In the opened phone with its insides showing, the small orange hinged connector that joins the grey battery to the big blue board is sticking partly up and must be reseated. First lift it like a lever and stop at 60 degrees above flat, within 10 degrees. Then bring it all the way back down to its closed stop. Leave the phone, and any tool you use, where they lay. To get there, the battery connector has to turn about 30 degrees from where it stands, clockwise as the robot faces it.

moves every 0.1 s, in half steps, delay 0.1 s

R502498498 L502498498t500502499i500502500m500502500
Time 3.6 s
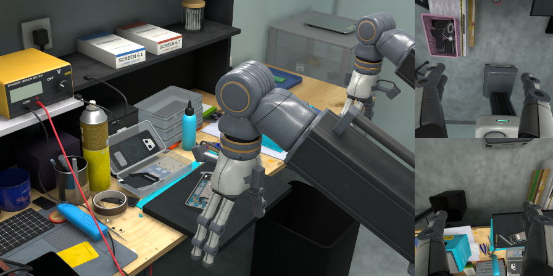C529 R592642522500600499436499423126t500425646i512574647m488574647e608589505 L514633411500600500564500577126t500575645i512426647m488426647e535582400

Lt500514492i500504500m500504500
Lt500519488i500518505m500518505
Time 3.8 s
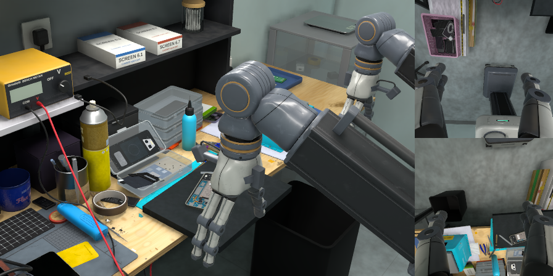C529 R592642522500600499436499423126t500425646i512574647m488574647e608589505 L514633411500600500564500577126t500576645i512427647m488427647e535582400

Lt500517489i500518505m500518505
Lt500510493i500518504m500518504
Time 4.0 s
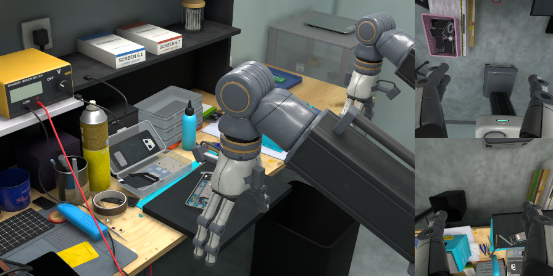C529 R592642522500600499436499423126t500425646i512574647m488574647e608589505 L514633411500600500564500577126t500589637i512435649m488435649e535582400

Li500518502m500518502
Li500519501m500519501
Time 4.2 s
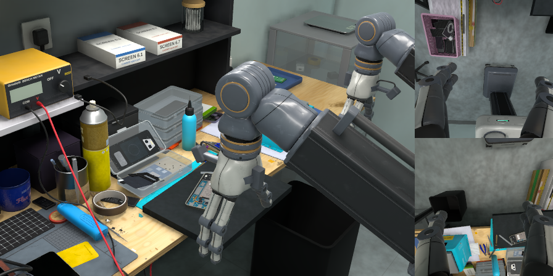C529 R592642522500600499436499423126t500425646i512574647m488574647e608589505 L514633411500600500564500577126t500595633i512446651m488446651e535582400

Lt500501499i500518500m500518500
Li500518499m500518499
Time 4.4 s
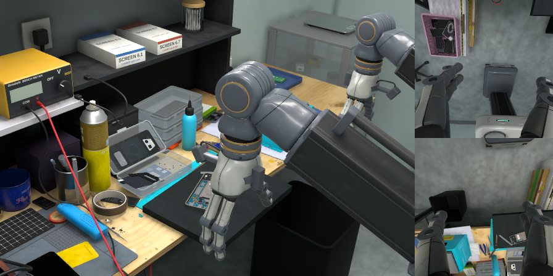C529 R592642522500600499436499423126t500425646i512574647m488574647e608589505 L514633411500600500564500577121t500596633i512457652m488457652e535582400

Lt500501499i500518498m500518498
Li500518497m500518497
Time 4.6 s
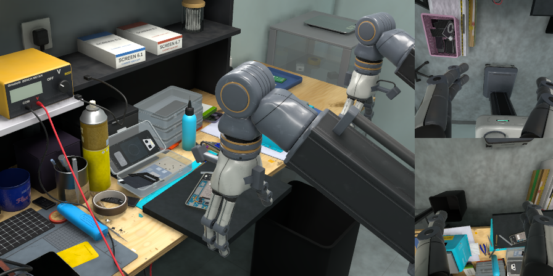C529 R592642522500600499436499423126t500425646i512574647m488574647e608589505 L514633411500600500564500577111t500596632i512468651m488468651e535582400

Lt500499501i500517496m500517496
Li500517495m500517495
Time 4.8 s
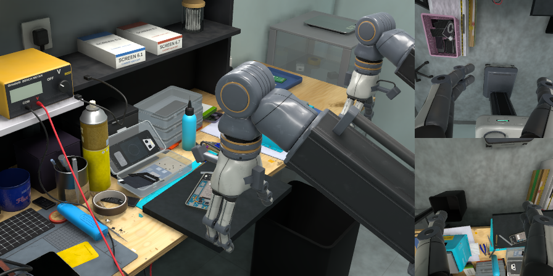C529 R592642522500600499436499423126t500425646i512574647m488574647e608589505 L514633411500600500564500577101t500596632i512478650m488478650e535582400

Lt500499501i500517494m500517494
Lt500501500i500516493m500516493
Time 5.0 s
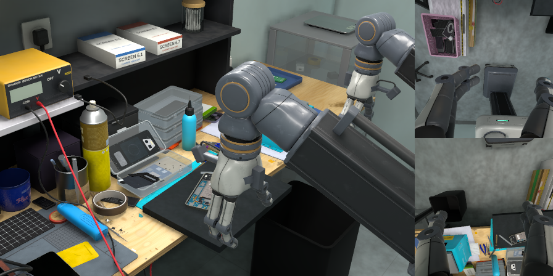C529 R592642522500600499436499423126t500425646i512574647m488574647e608589505 L514633411500600500564500577090t500596633i512488647m488488647e535582400

Li500516492m500516492
L502496498t500502499i500515492m500515492
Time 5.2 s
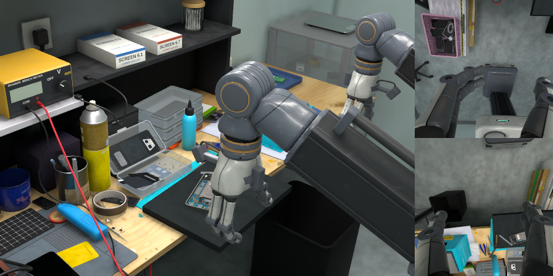C529 R592642522500600499436499423126t500425646i512574647m488574647e608589505 L514633411500600500564500577081t500596633i512498643m488498643e535582400

Lt500504497i500514491m500514491
Li500513490m500513490
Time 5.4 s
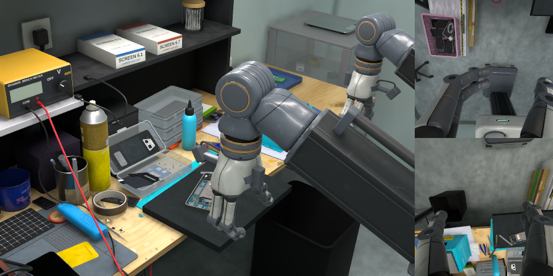C529 R592642522500600499436499423126t500425646i512574647m488574647e608589505 L514633411500600500564500577074t500597632i512507638m488507638e535582400

Lt500502499i500509492m500509492
Li500506493m500506493
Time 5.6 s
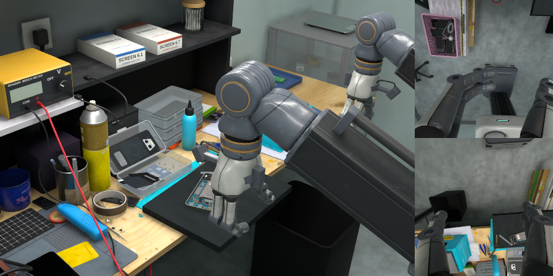C529 R592642522500600499436499423126t500425646i512574647m488574647e608589505 L514633411500600500564500577069t500600630i512514632m488514632e535582400

L500498504502500502500i500504494m500504494
L496502518504498504500i500503494m500503494
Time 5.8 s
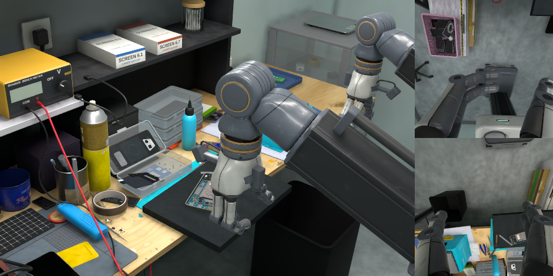C529 R592642522500600499436499423126t500425646i512574647m488574647e608589505 L514633411500600500564500577065t500600631i512518628m488518628e535582400

L490508538504496508500t500499500i500503494m500503494
L482516558508494514500i500502494m500502494
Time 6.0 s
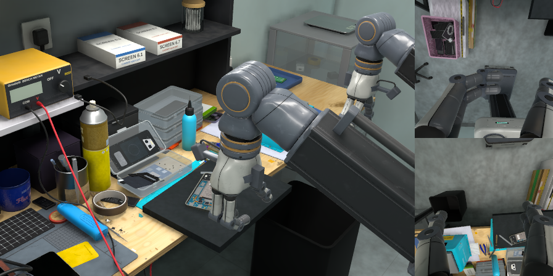C529 R592642522500600499436499423126t500425646i512574647m488574647e608589505 L513633414498600502563500578063t500599630i512519625m488519625e535582401

L476522576510492518500t500498501i500502495m500502495
L473528586514490520500t500497502i500501495m500501495
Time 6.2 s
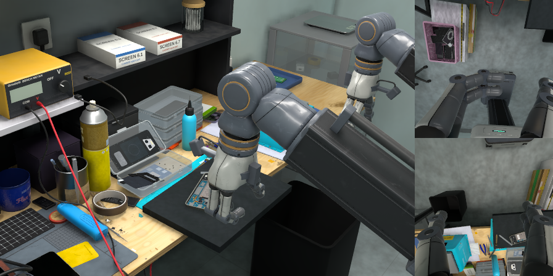C529 R592642522500600499436499423126t500425646i512574647m488574647e608589505 L511636421493600505561501579060t500598631i512521621m488521621e535584405

L471532592514490522500t500498501i500501494m500501494
L471536594514490522500i500501495m500501495
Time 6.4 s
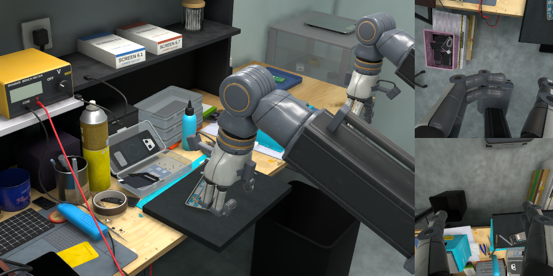C529 R592642522500600499436499423126t500425646i512574647m488574647e608589505 L508639430486599509558501581058t500597632i512522618m488522618e536586411

L471538594514490522500i500501494m500501494
L471540592516490522500i500501494m500501494
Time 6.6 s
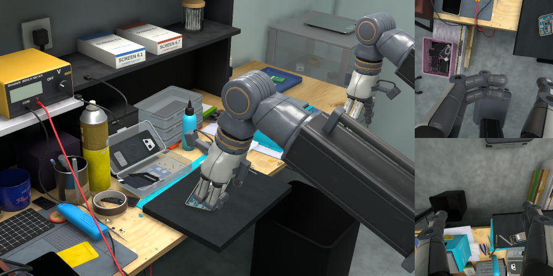C529 R592642522500600499436499423126t500425646i512574647m488574647e608589505 L504643441478597512555502584057t500596632i512522614m488522614e537591417

L473544592516490524500
L473548592516490524500i500500494m500500494
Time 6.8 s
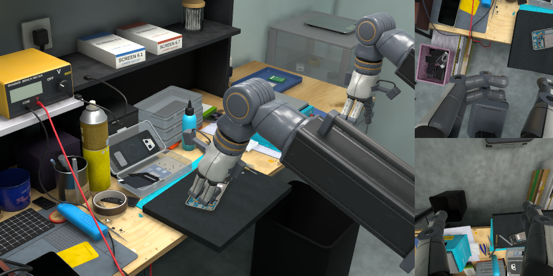C529 R592642522500600499436499423126t500425646i512574647m488574647e608589505 L501648450470594516551501586056t500596632i512523611m488523611e538595424

L473550590514490524500i500500495m500500495
L475556586514490522500i500500495m500500495
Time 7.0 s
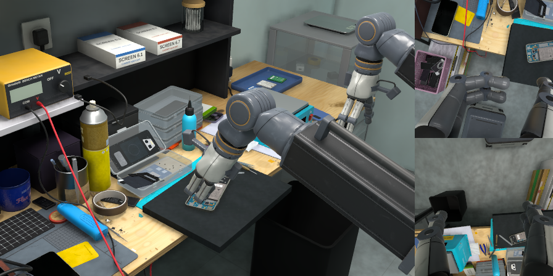C529 R592642522500600499436499423126t500425646i512574647m488574647e608589505 L498653460462590520548501588056t500596632i512523608m488523608e539602430

L477560586516490522500i500499495m500499495
L477566582516490524500i500499495m500499495
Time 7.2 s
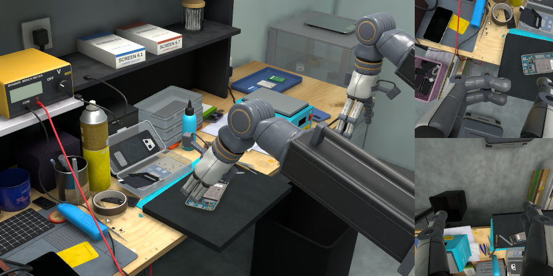C529 R592642522500600499436499423126t500425646i512574647m488574647e608589505 L495659470455586522545500589056t500596632i512523605m488523605e540608437

L477568578514490524500i500499495m500499495
L480566568514492520500i500499495m500499495
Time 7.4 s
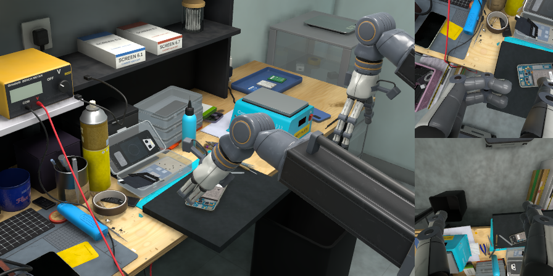C529 R592642522500600499436499423126t500425646i512574647m488574647e608589505 L492666478447581525541499591057t500596632i512522601m488522601e542617443

L484560556512494518500
L490548538508494514500
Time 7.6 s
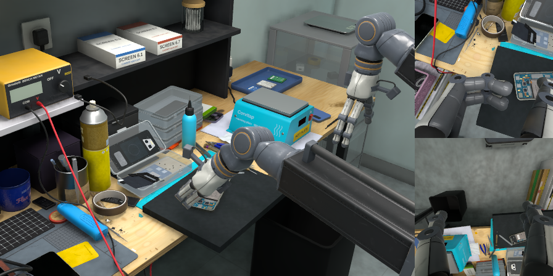C529 R592642522500600499436499423126t500425646i512574647m488574647e608589505 L490673486441576527539497592057t500596632i512522598m488522598e543625449

L494532524506496510500
L498514512
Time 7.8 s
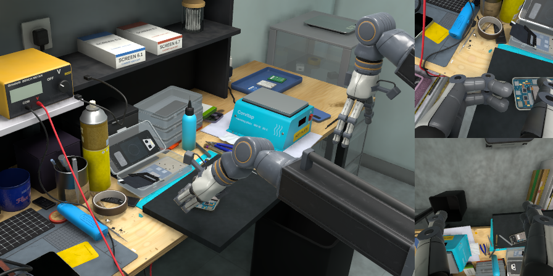C529 R592642522500600499436499423126t500425646i512574647m488574647e608589505 L489678489437573527537497593058t500596632i512521597m488521597e544632453

hold
L500498498
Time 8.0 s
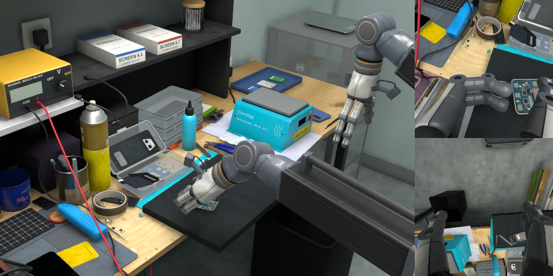C529 R592642522500600499436499423126t500425646i512574647m488574647e608589505 L489679490436572528537497593058t500596632i512521597m488521597e544635454

hold
L500498498
hold
L504508496
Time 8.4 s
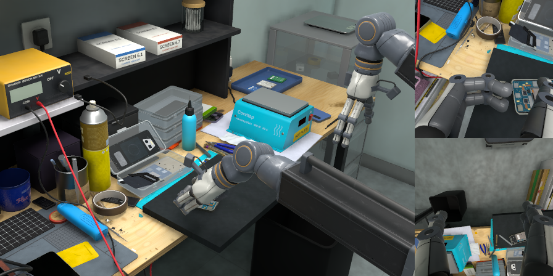C529 R592642522500600499436499423126t500425646i512574647m488574647e608589505 L489680490436572528537496593058t500596632i512521597m488521597e544635454

L506526494500498496500
L508536494498498494500
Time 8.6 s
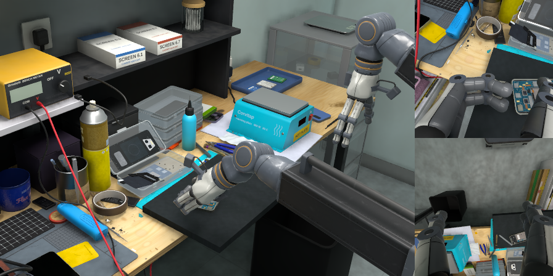C529 R592642522500600499436499423126t500425646i512574647m488574647e608589505 L489680490436572528537496593058t500596632i512521597m488521597e544636454

L506536494498498494500
L506528496498498494500
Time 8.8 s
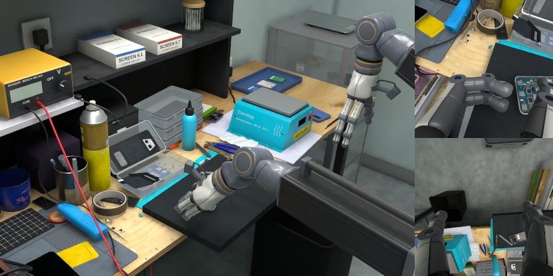C529 R592642522500600499436499423126t500425646i512574647m488574647e608589505 L489685490438574527536496593058t500596632i512521597m488521597e544638454

L504524498498498494500
L502514498498498496500
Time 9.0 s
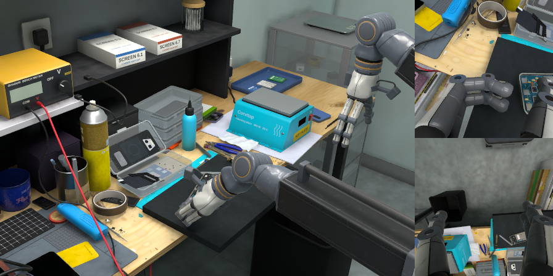C529 R592642522500600499436499423126t500425646i512574647m488574647e608589505 L490688489439575526535496594058t500596632i512521597m488521597e544641454

L502504498
hold
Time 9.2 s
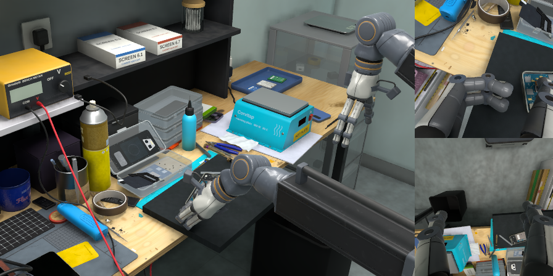C529 R592642522500600499436499423126t500425646i512574647m488574647e608589505 L490690489440576525534496594058t500596632i512521597m488521597e543642455

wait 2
L502500500
L504504502
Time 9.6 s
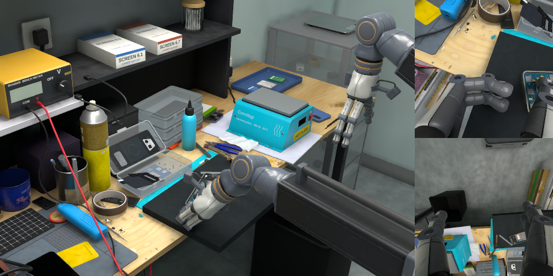C529 R592642522500600499436499423126t500425646i512574647m488574647e608589505 L490690489440576525534496594058t500596632i512521597m488521597e543642455

L504504504
hold
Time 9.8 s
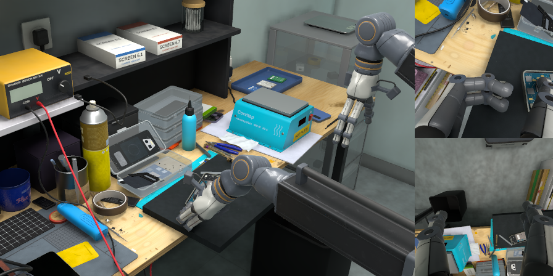C529 R592642522500600499436499423126t500425646i512574647m488574647e608589505 L491691489440576525534496594058t500596632i512521597m488521597e544642455

L502496502
hold
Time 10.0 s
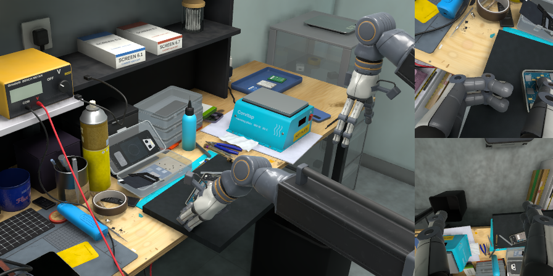C529 R592642522500600499436499423126t500425646i512574647m488574647e608589505 L491692490440576525534497594058t500596632i512521597m488521597e544643456

L502494500
L500494500
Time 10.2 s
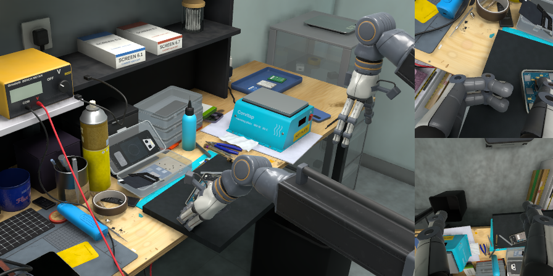C529 R592642522500600499436499423126t500425646i512574647m488574647e608589505 L491691490440576525534496594058t500596632i512521597m488521597e544643456

hold
L502496500
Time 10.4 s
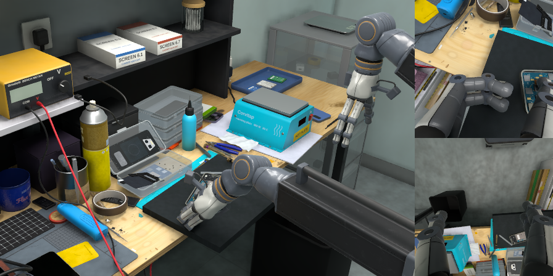C529 R592642522500600499436499423126t500425646i512574647m488574647e608589505 L491691490440576525534496594058t500596632i512521597m488521597e544642456

L502494500
hold
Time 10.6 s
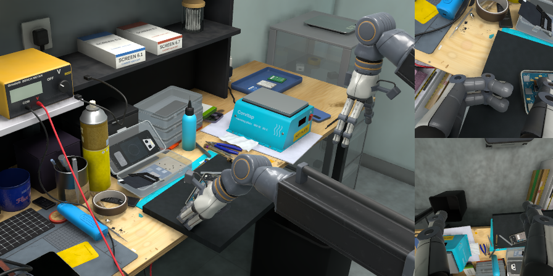C529 R592642522500600499436499423126t500425646i512574647m488574647e608589505 L491691490440576525534496594058t500596632i512521597m488521597e544642456

hold
hold
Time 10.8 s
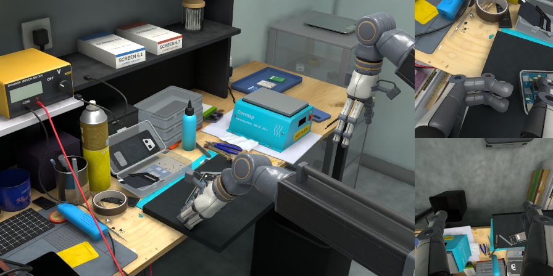C529 R592642522500600499436499423126t500425646i512574647m488574647e608589505 L491691491440576525534496594058t500596632i512521597m488521597e544642456

L502496500
hold
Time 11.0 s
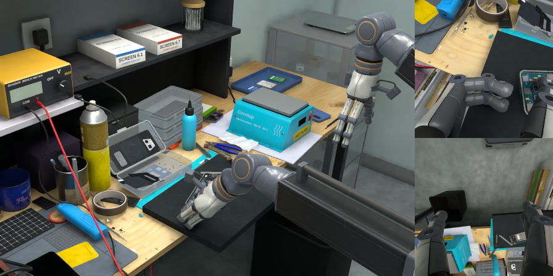C529 R592642522500600499436499423126t500425646i512574647m488574647e608589505 L491691491440576525534496594058t500596632i512521597m488521597e544642456

hold
hold
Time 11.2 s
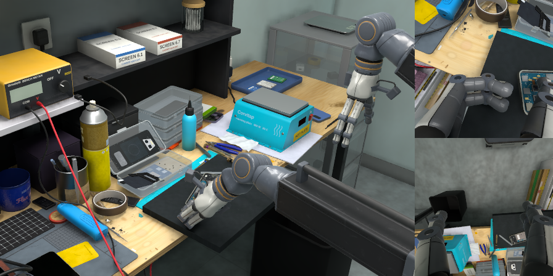C529 R592642522500600499436499423126t500425646i512574647m488574647e608589505 L491691491440576525534496594057t500596632i512521597m488521597e544642456

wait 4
L500496496
L498492496
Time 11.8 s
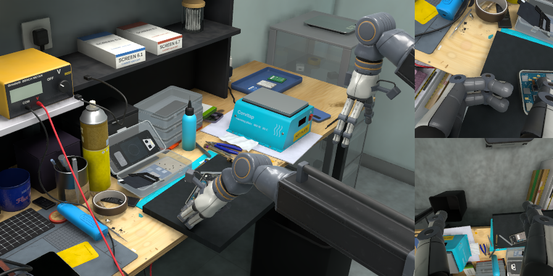C529 R592642522500600499436499423126t500425646i512574647m488574647e608589505 L491691491440576525534496594057t500596632i512521597m488521597e544642456

L500488496
L502484498
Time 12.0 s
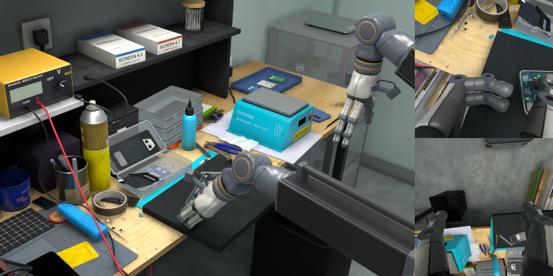C529 R592642522500600499436499423126t500425646i512574647m488574647e608589505 L491690490440576525534496594057t500596632i512521597m488521597e544642456

L504484504
L506486510
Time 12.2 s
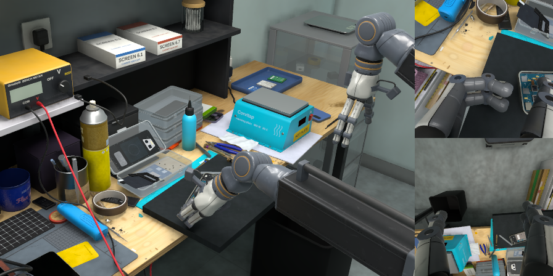C529 R592642522500600499436499423126t500425646i512574647m488574647e608589505 L491689490440576525534496594057t500596632i512521597m488521597e544641456

L510492514
L512496518
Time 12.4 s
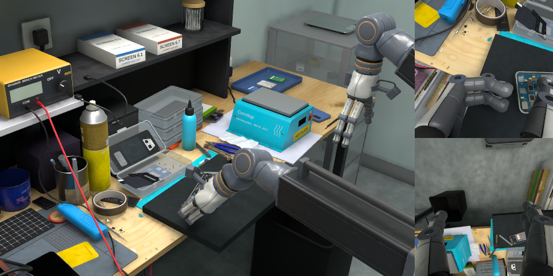C529 R592642522500600499436499423126t500425646i512574647m488574647e608589505 L492688491440576525534496594057t500596632i512521597m488521597e544640457

L510502518
L506506514
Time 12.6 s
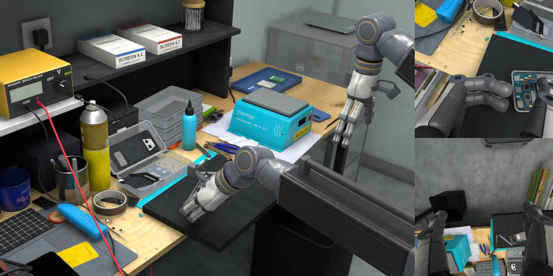C529 R592642522500600499436499423126t500425646i512574647m488574647e608589505 L493687493440576525534496594057t500596632i512521597m488521597e545639459

L504504508
L502500502
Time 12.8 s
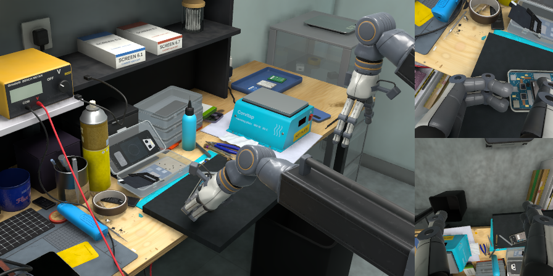C529 R592642522500600499436499423126t500425646i512574647m488574647e608589505 L493688495440576525534497594057t500596632i512521597m488521597e546640460

hold
hold
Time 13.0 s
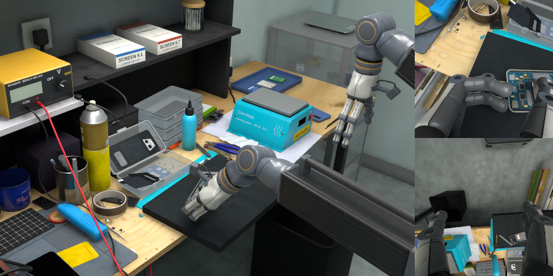C529 R592642522500600499436499423126t500425646i512574647m488574647e608589505 L493689495440576525534497594057t500596632i512521597m488521597e546640461

hold
L500500496
L498502494
L498504492
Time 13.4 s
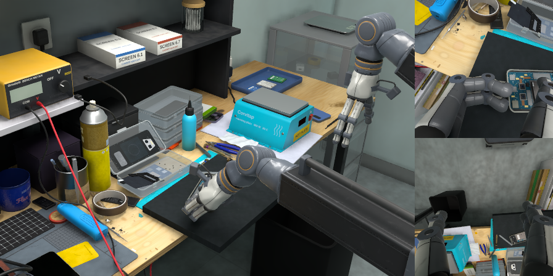C529 R592642522500600499436499423126t500425646i512574647m488574647e608589505 L493689495440576525534496594057t500596632i512521597m488521597e546641460

L498504492
L500502492
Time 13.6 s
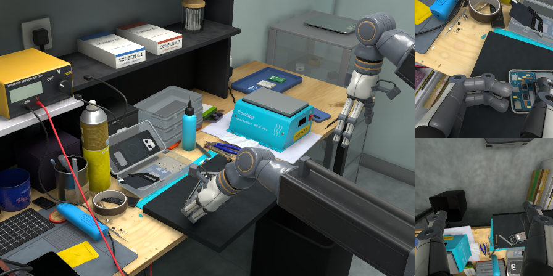C529 R592642522500600499436499423126t500425646i512574647m488574647e608589505 L493690495440576525534496594058t500596632i512521597m488521597e545641460

L500502492
L500502492
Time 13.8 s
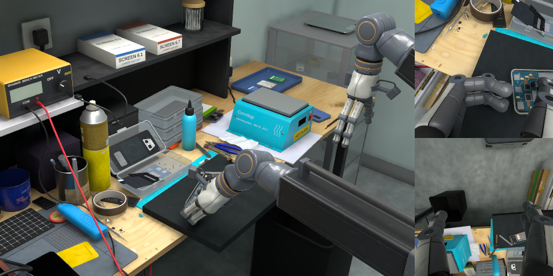C529 R592642522500600499436499423126t500425646i512574647m488574647e608589505 L493690494440576525534496594058t500596632i512521597m488521597e545642459

L498502492
L498500494
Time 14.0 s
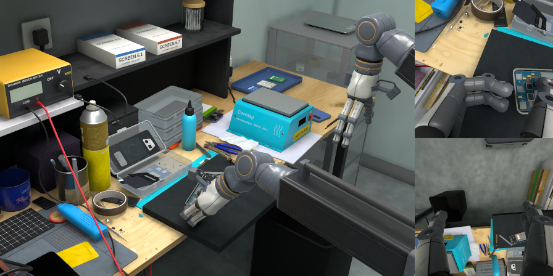C529 R592642522500600499436499423126t500425646i512574647m488574647e608589505 L493691493440576525534496594058t500596632i512521597m488521597e545642459

L500500496
L502500498
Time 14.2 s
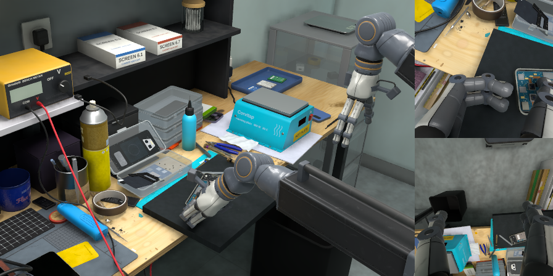C529 R592642522500600499436499423126t500425646i512574647m488574647e608589505 L492691493440576525534496594058t500596632i512521597m488521597e545643458

L502500498
hold
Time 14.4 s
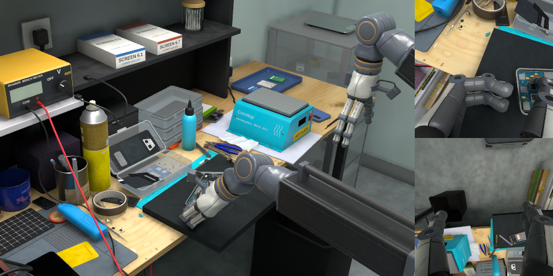C529 R592642522500600499436499423126t500425646i512574647m488574647e608589505 L492692492440576525534496594058t500596632i512521597m488521597e545643458

L500496498t500499501
L500492498
L500484500t500498502
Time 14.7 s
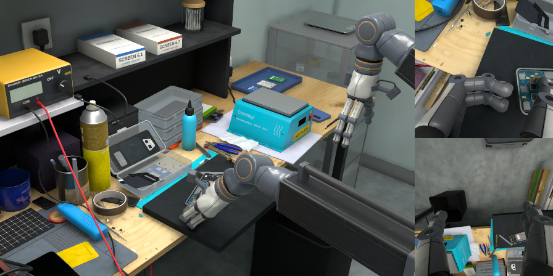C529 R592642522500600499436499423126t500425646i512574647m488574647e608589505 L492692492440576525534496594058t500596632i512521597m488521597e545643458

L502470500
L502456502t500499500
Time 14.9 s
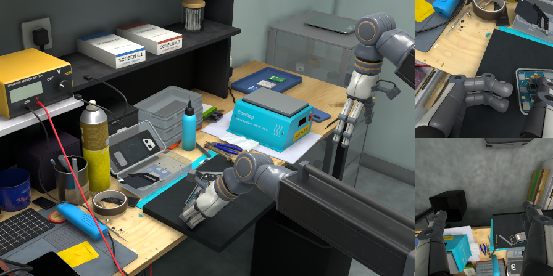C529 R592642522500600499436499423126t500425646i512574647m488574647e608589505 L492691492440576525534496594057t500595633i512521597m488521597e545642458

L502448500t500501499
L502450500
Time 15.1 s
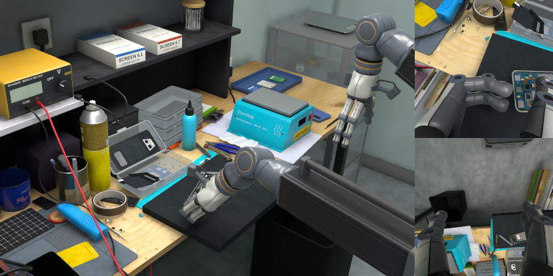C529 R592642522500600499436499423126t500425646i512574647m488574647e608589505 L492687493440576525534496594056t500594633i512521597m488521597e545639458

L502466498
hold
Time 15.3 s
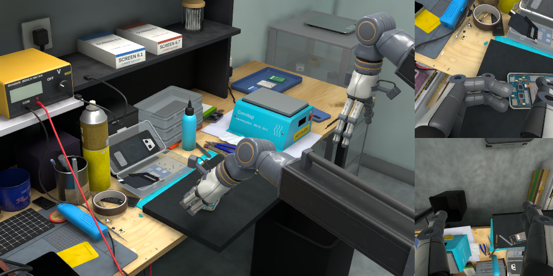C529 R592642522500600499436499423126t500425646i512574647m488574647e608589505 L493682493440576525534496594057t500595633i512521597m488521597e545634458

hold
hold
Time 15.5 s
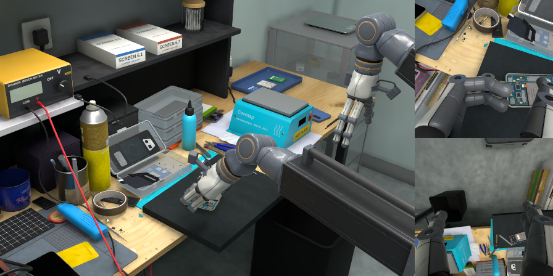C529 R592642522500600499436499423126t500425646i512574647m488574647e608589505 L493680493440576525534496594057t500596632i512521597m488521597e545633458

L504468494t500479511i500463543m500463543
L510436490t500468513i500419550m500419550
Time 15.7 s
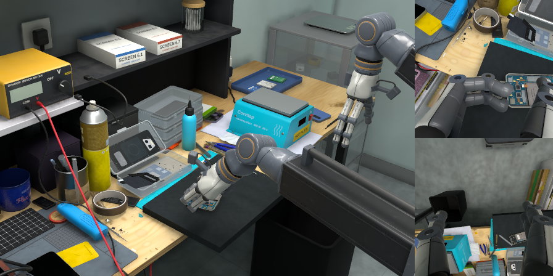C529 R592642522500600499436499423126t500425646i512574647m488574647e608589505 L493680493440576525534496594057t500596632i512521597m488521597e545633458

L522414478t500480511i500410541m500410541
L534410466t500495504i500432513m500432513
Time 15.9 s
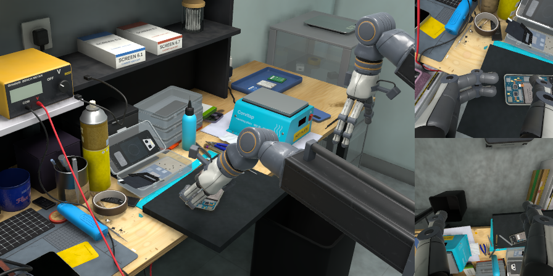C529 R592642522500600499436499423126t500425646i512574647m488574647e608589505 L493674492440576525534496594065t500580641i512497634m488497634e546628457

L546418452i500466498m500466498
L554434444i500487498m500487498
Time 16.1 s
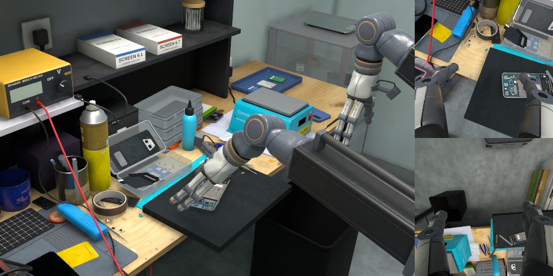C529 R592642522500600499436499423126t500425646i512574647m488574647e608589505 L496665489440576525534496594116t500572645i512439649m488439649e549620454

L552458448
L540476458
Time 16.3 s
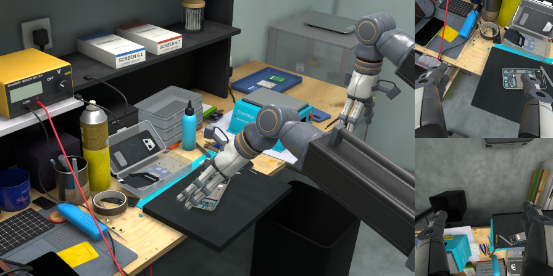C529 R592642522500600499436499423126t500425646i512574647m488574647e608589505 L502658483440576525534496594126t500575645i512428647m488428647e554615448

L522488476
L508494490
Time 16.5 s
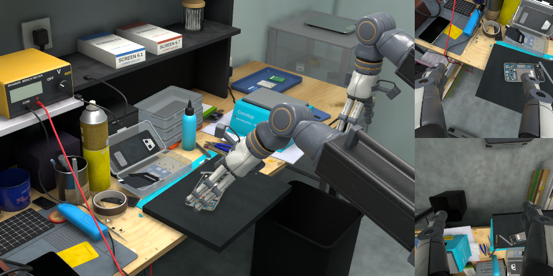C529 R592642522500600499436499423126t500425646i512574647m488574647e608589505 L506656478440576525535496594126t500575645i512426647m488426647e558613444

hold
hold
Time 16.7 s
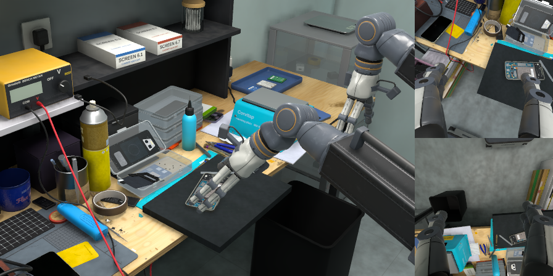C529 R592642522500600499436499423126t500425646i512574647m488574647e608589505 L507655477440576525534496594126t500575645i512426647m488426647e559612443

hold
hold
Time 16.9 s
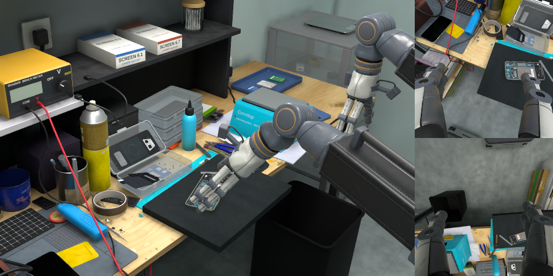C529 R592642522500600499436499423126t500425646i512574647m488574647e608589505 L507655477440576525534496594126t500575645i512426647m488426647e559612443

hold
hold
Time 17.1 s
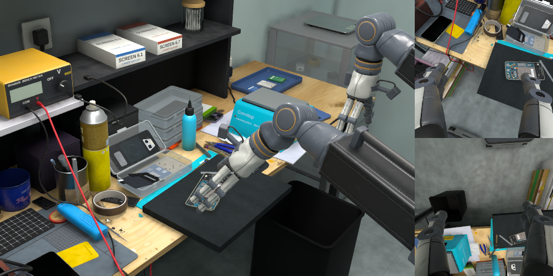C529 R592642522500600499436499423126t500425646i512574647m488574647e608589505 L507655477440576525534496594126t500575645i512426647m488426647e559612443

hold
hold
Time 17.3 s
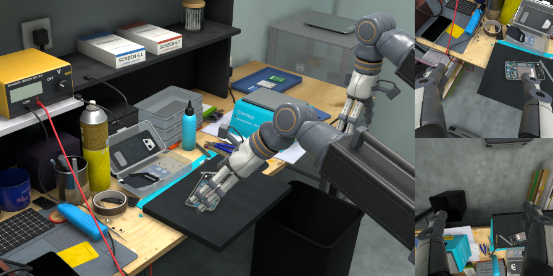C529 R592642522500600499436499423126t500425646i512574647m488574647e608589505 L507655477440576525534496594126t500575645i512426647m488426647e559612443

hold
hold
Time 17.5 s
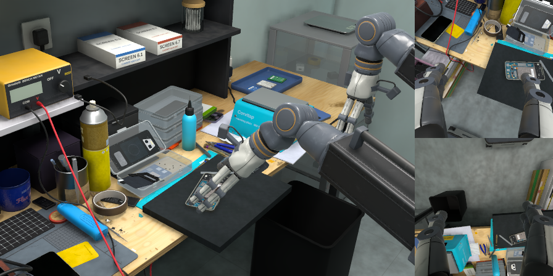C529 R592642522500600499436499423126t500425646i512574647m488574647e608589505 L507655477440576525534496594126t500575645i512426647m488426647e559612443

done
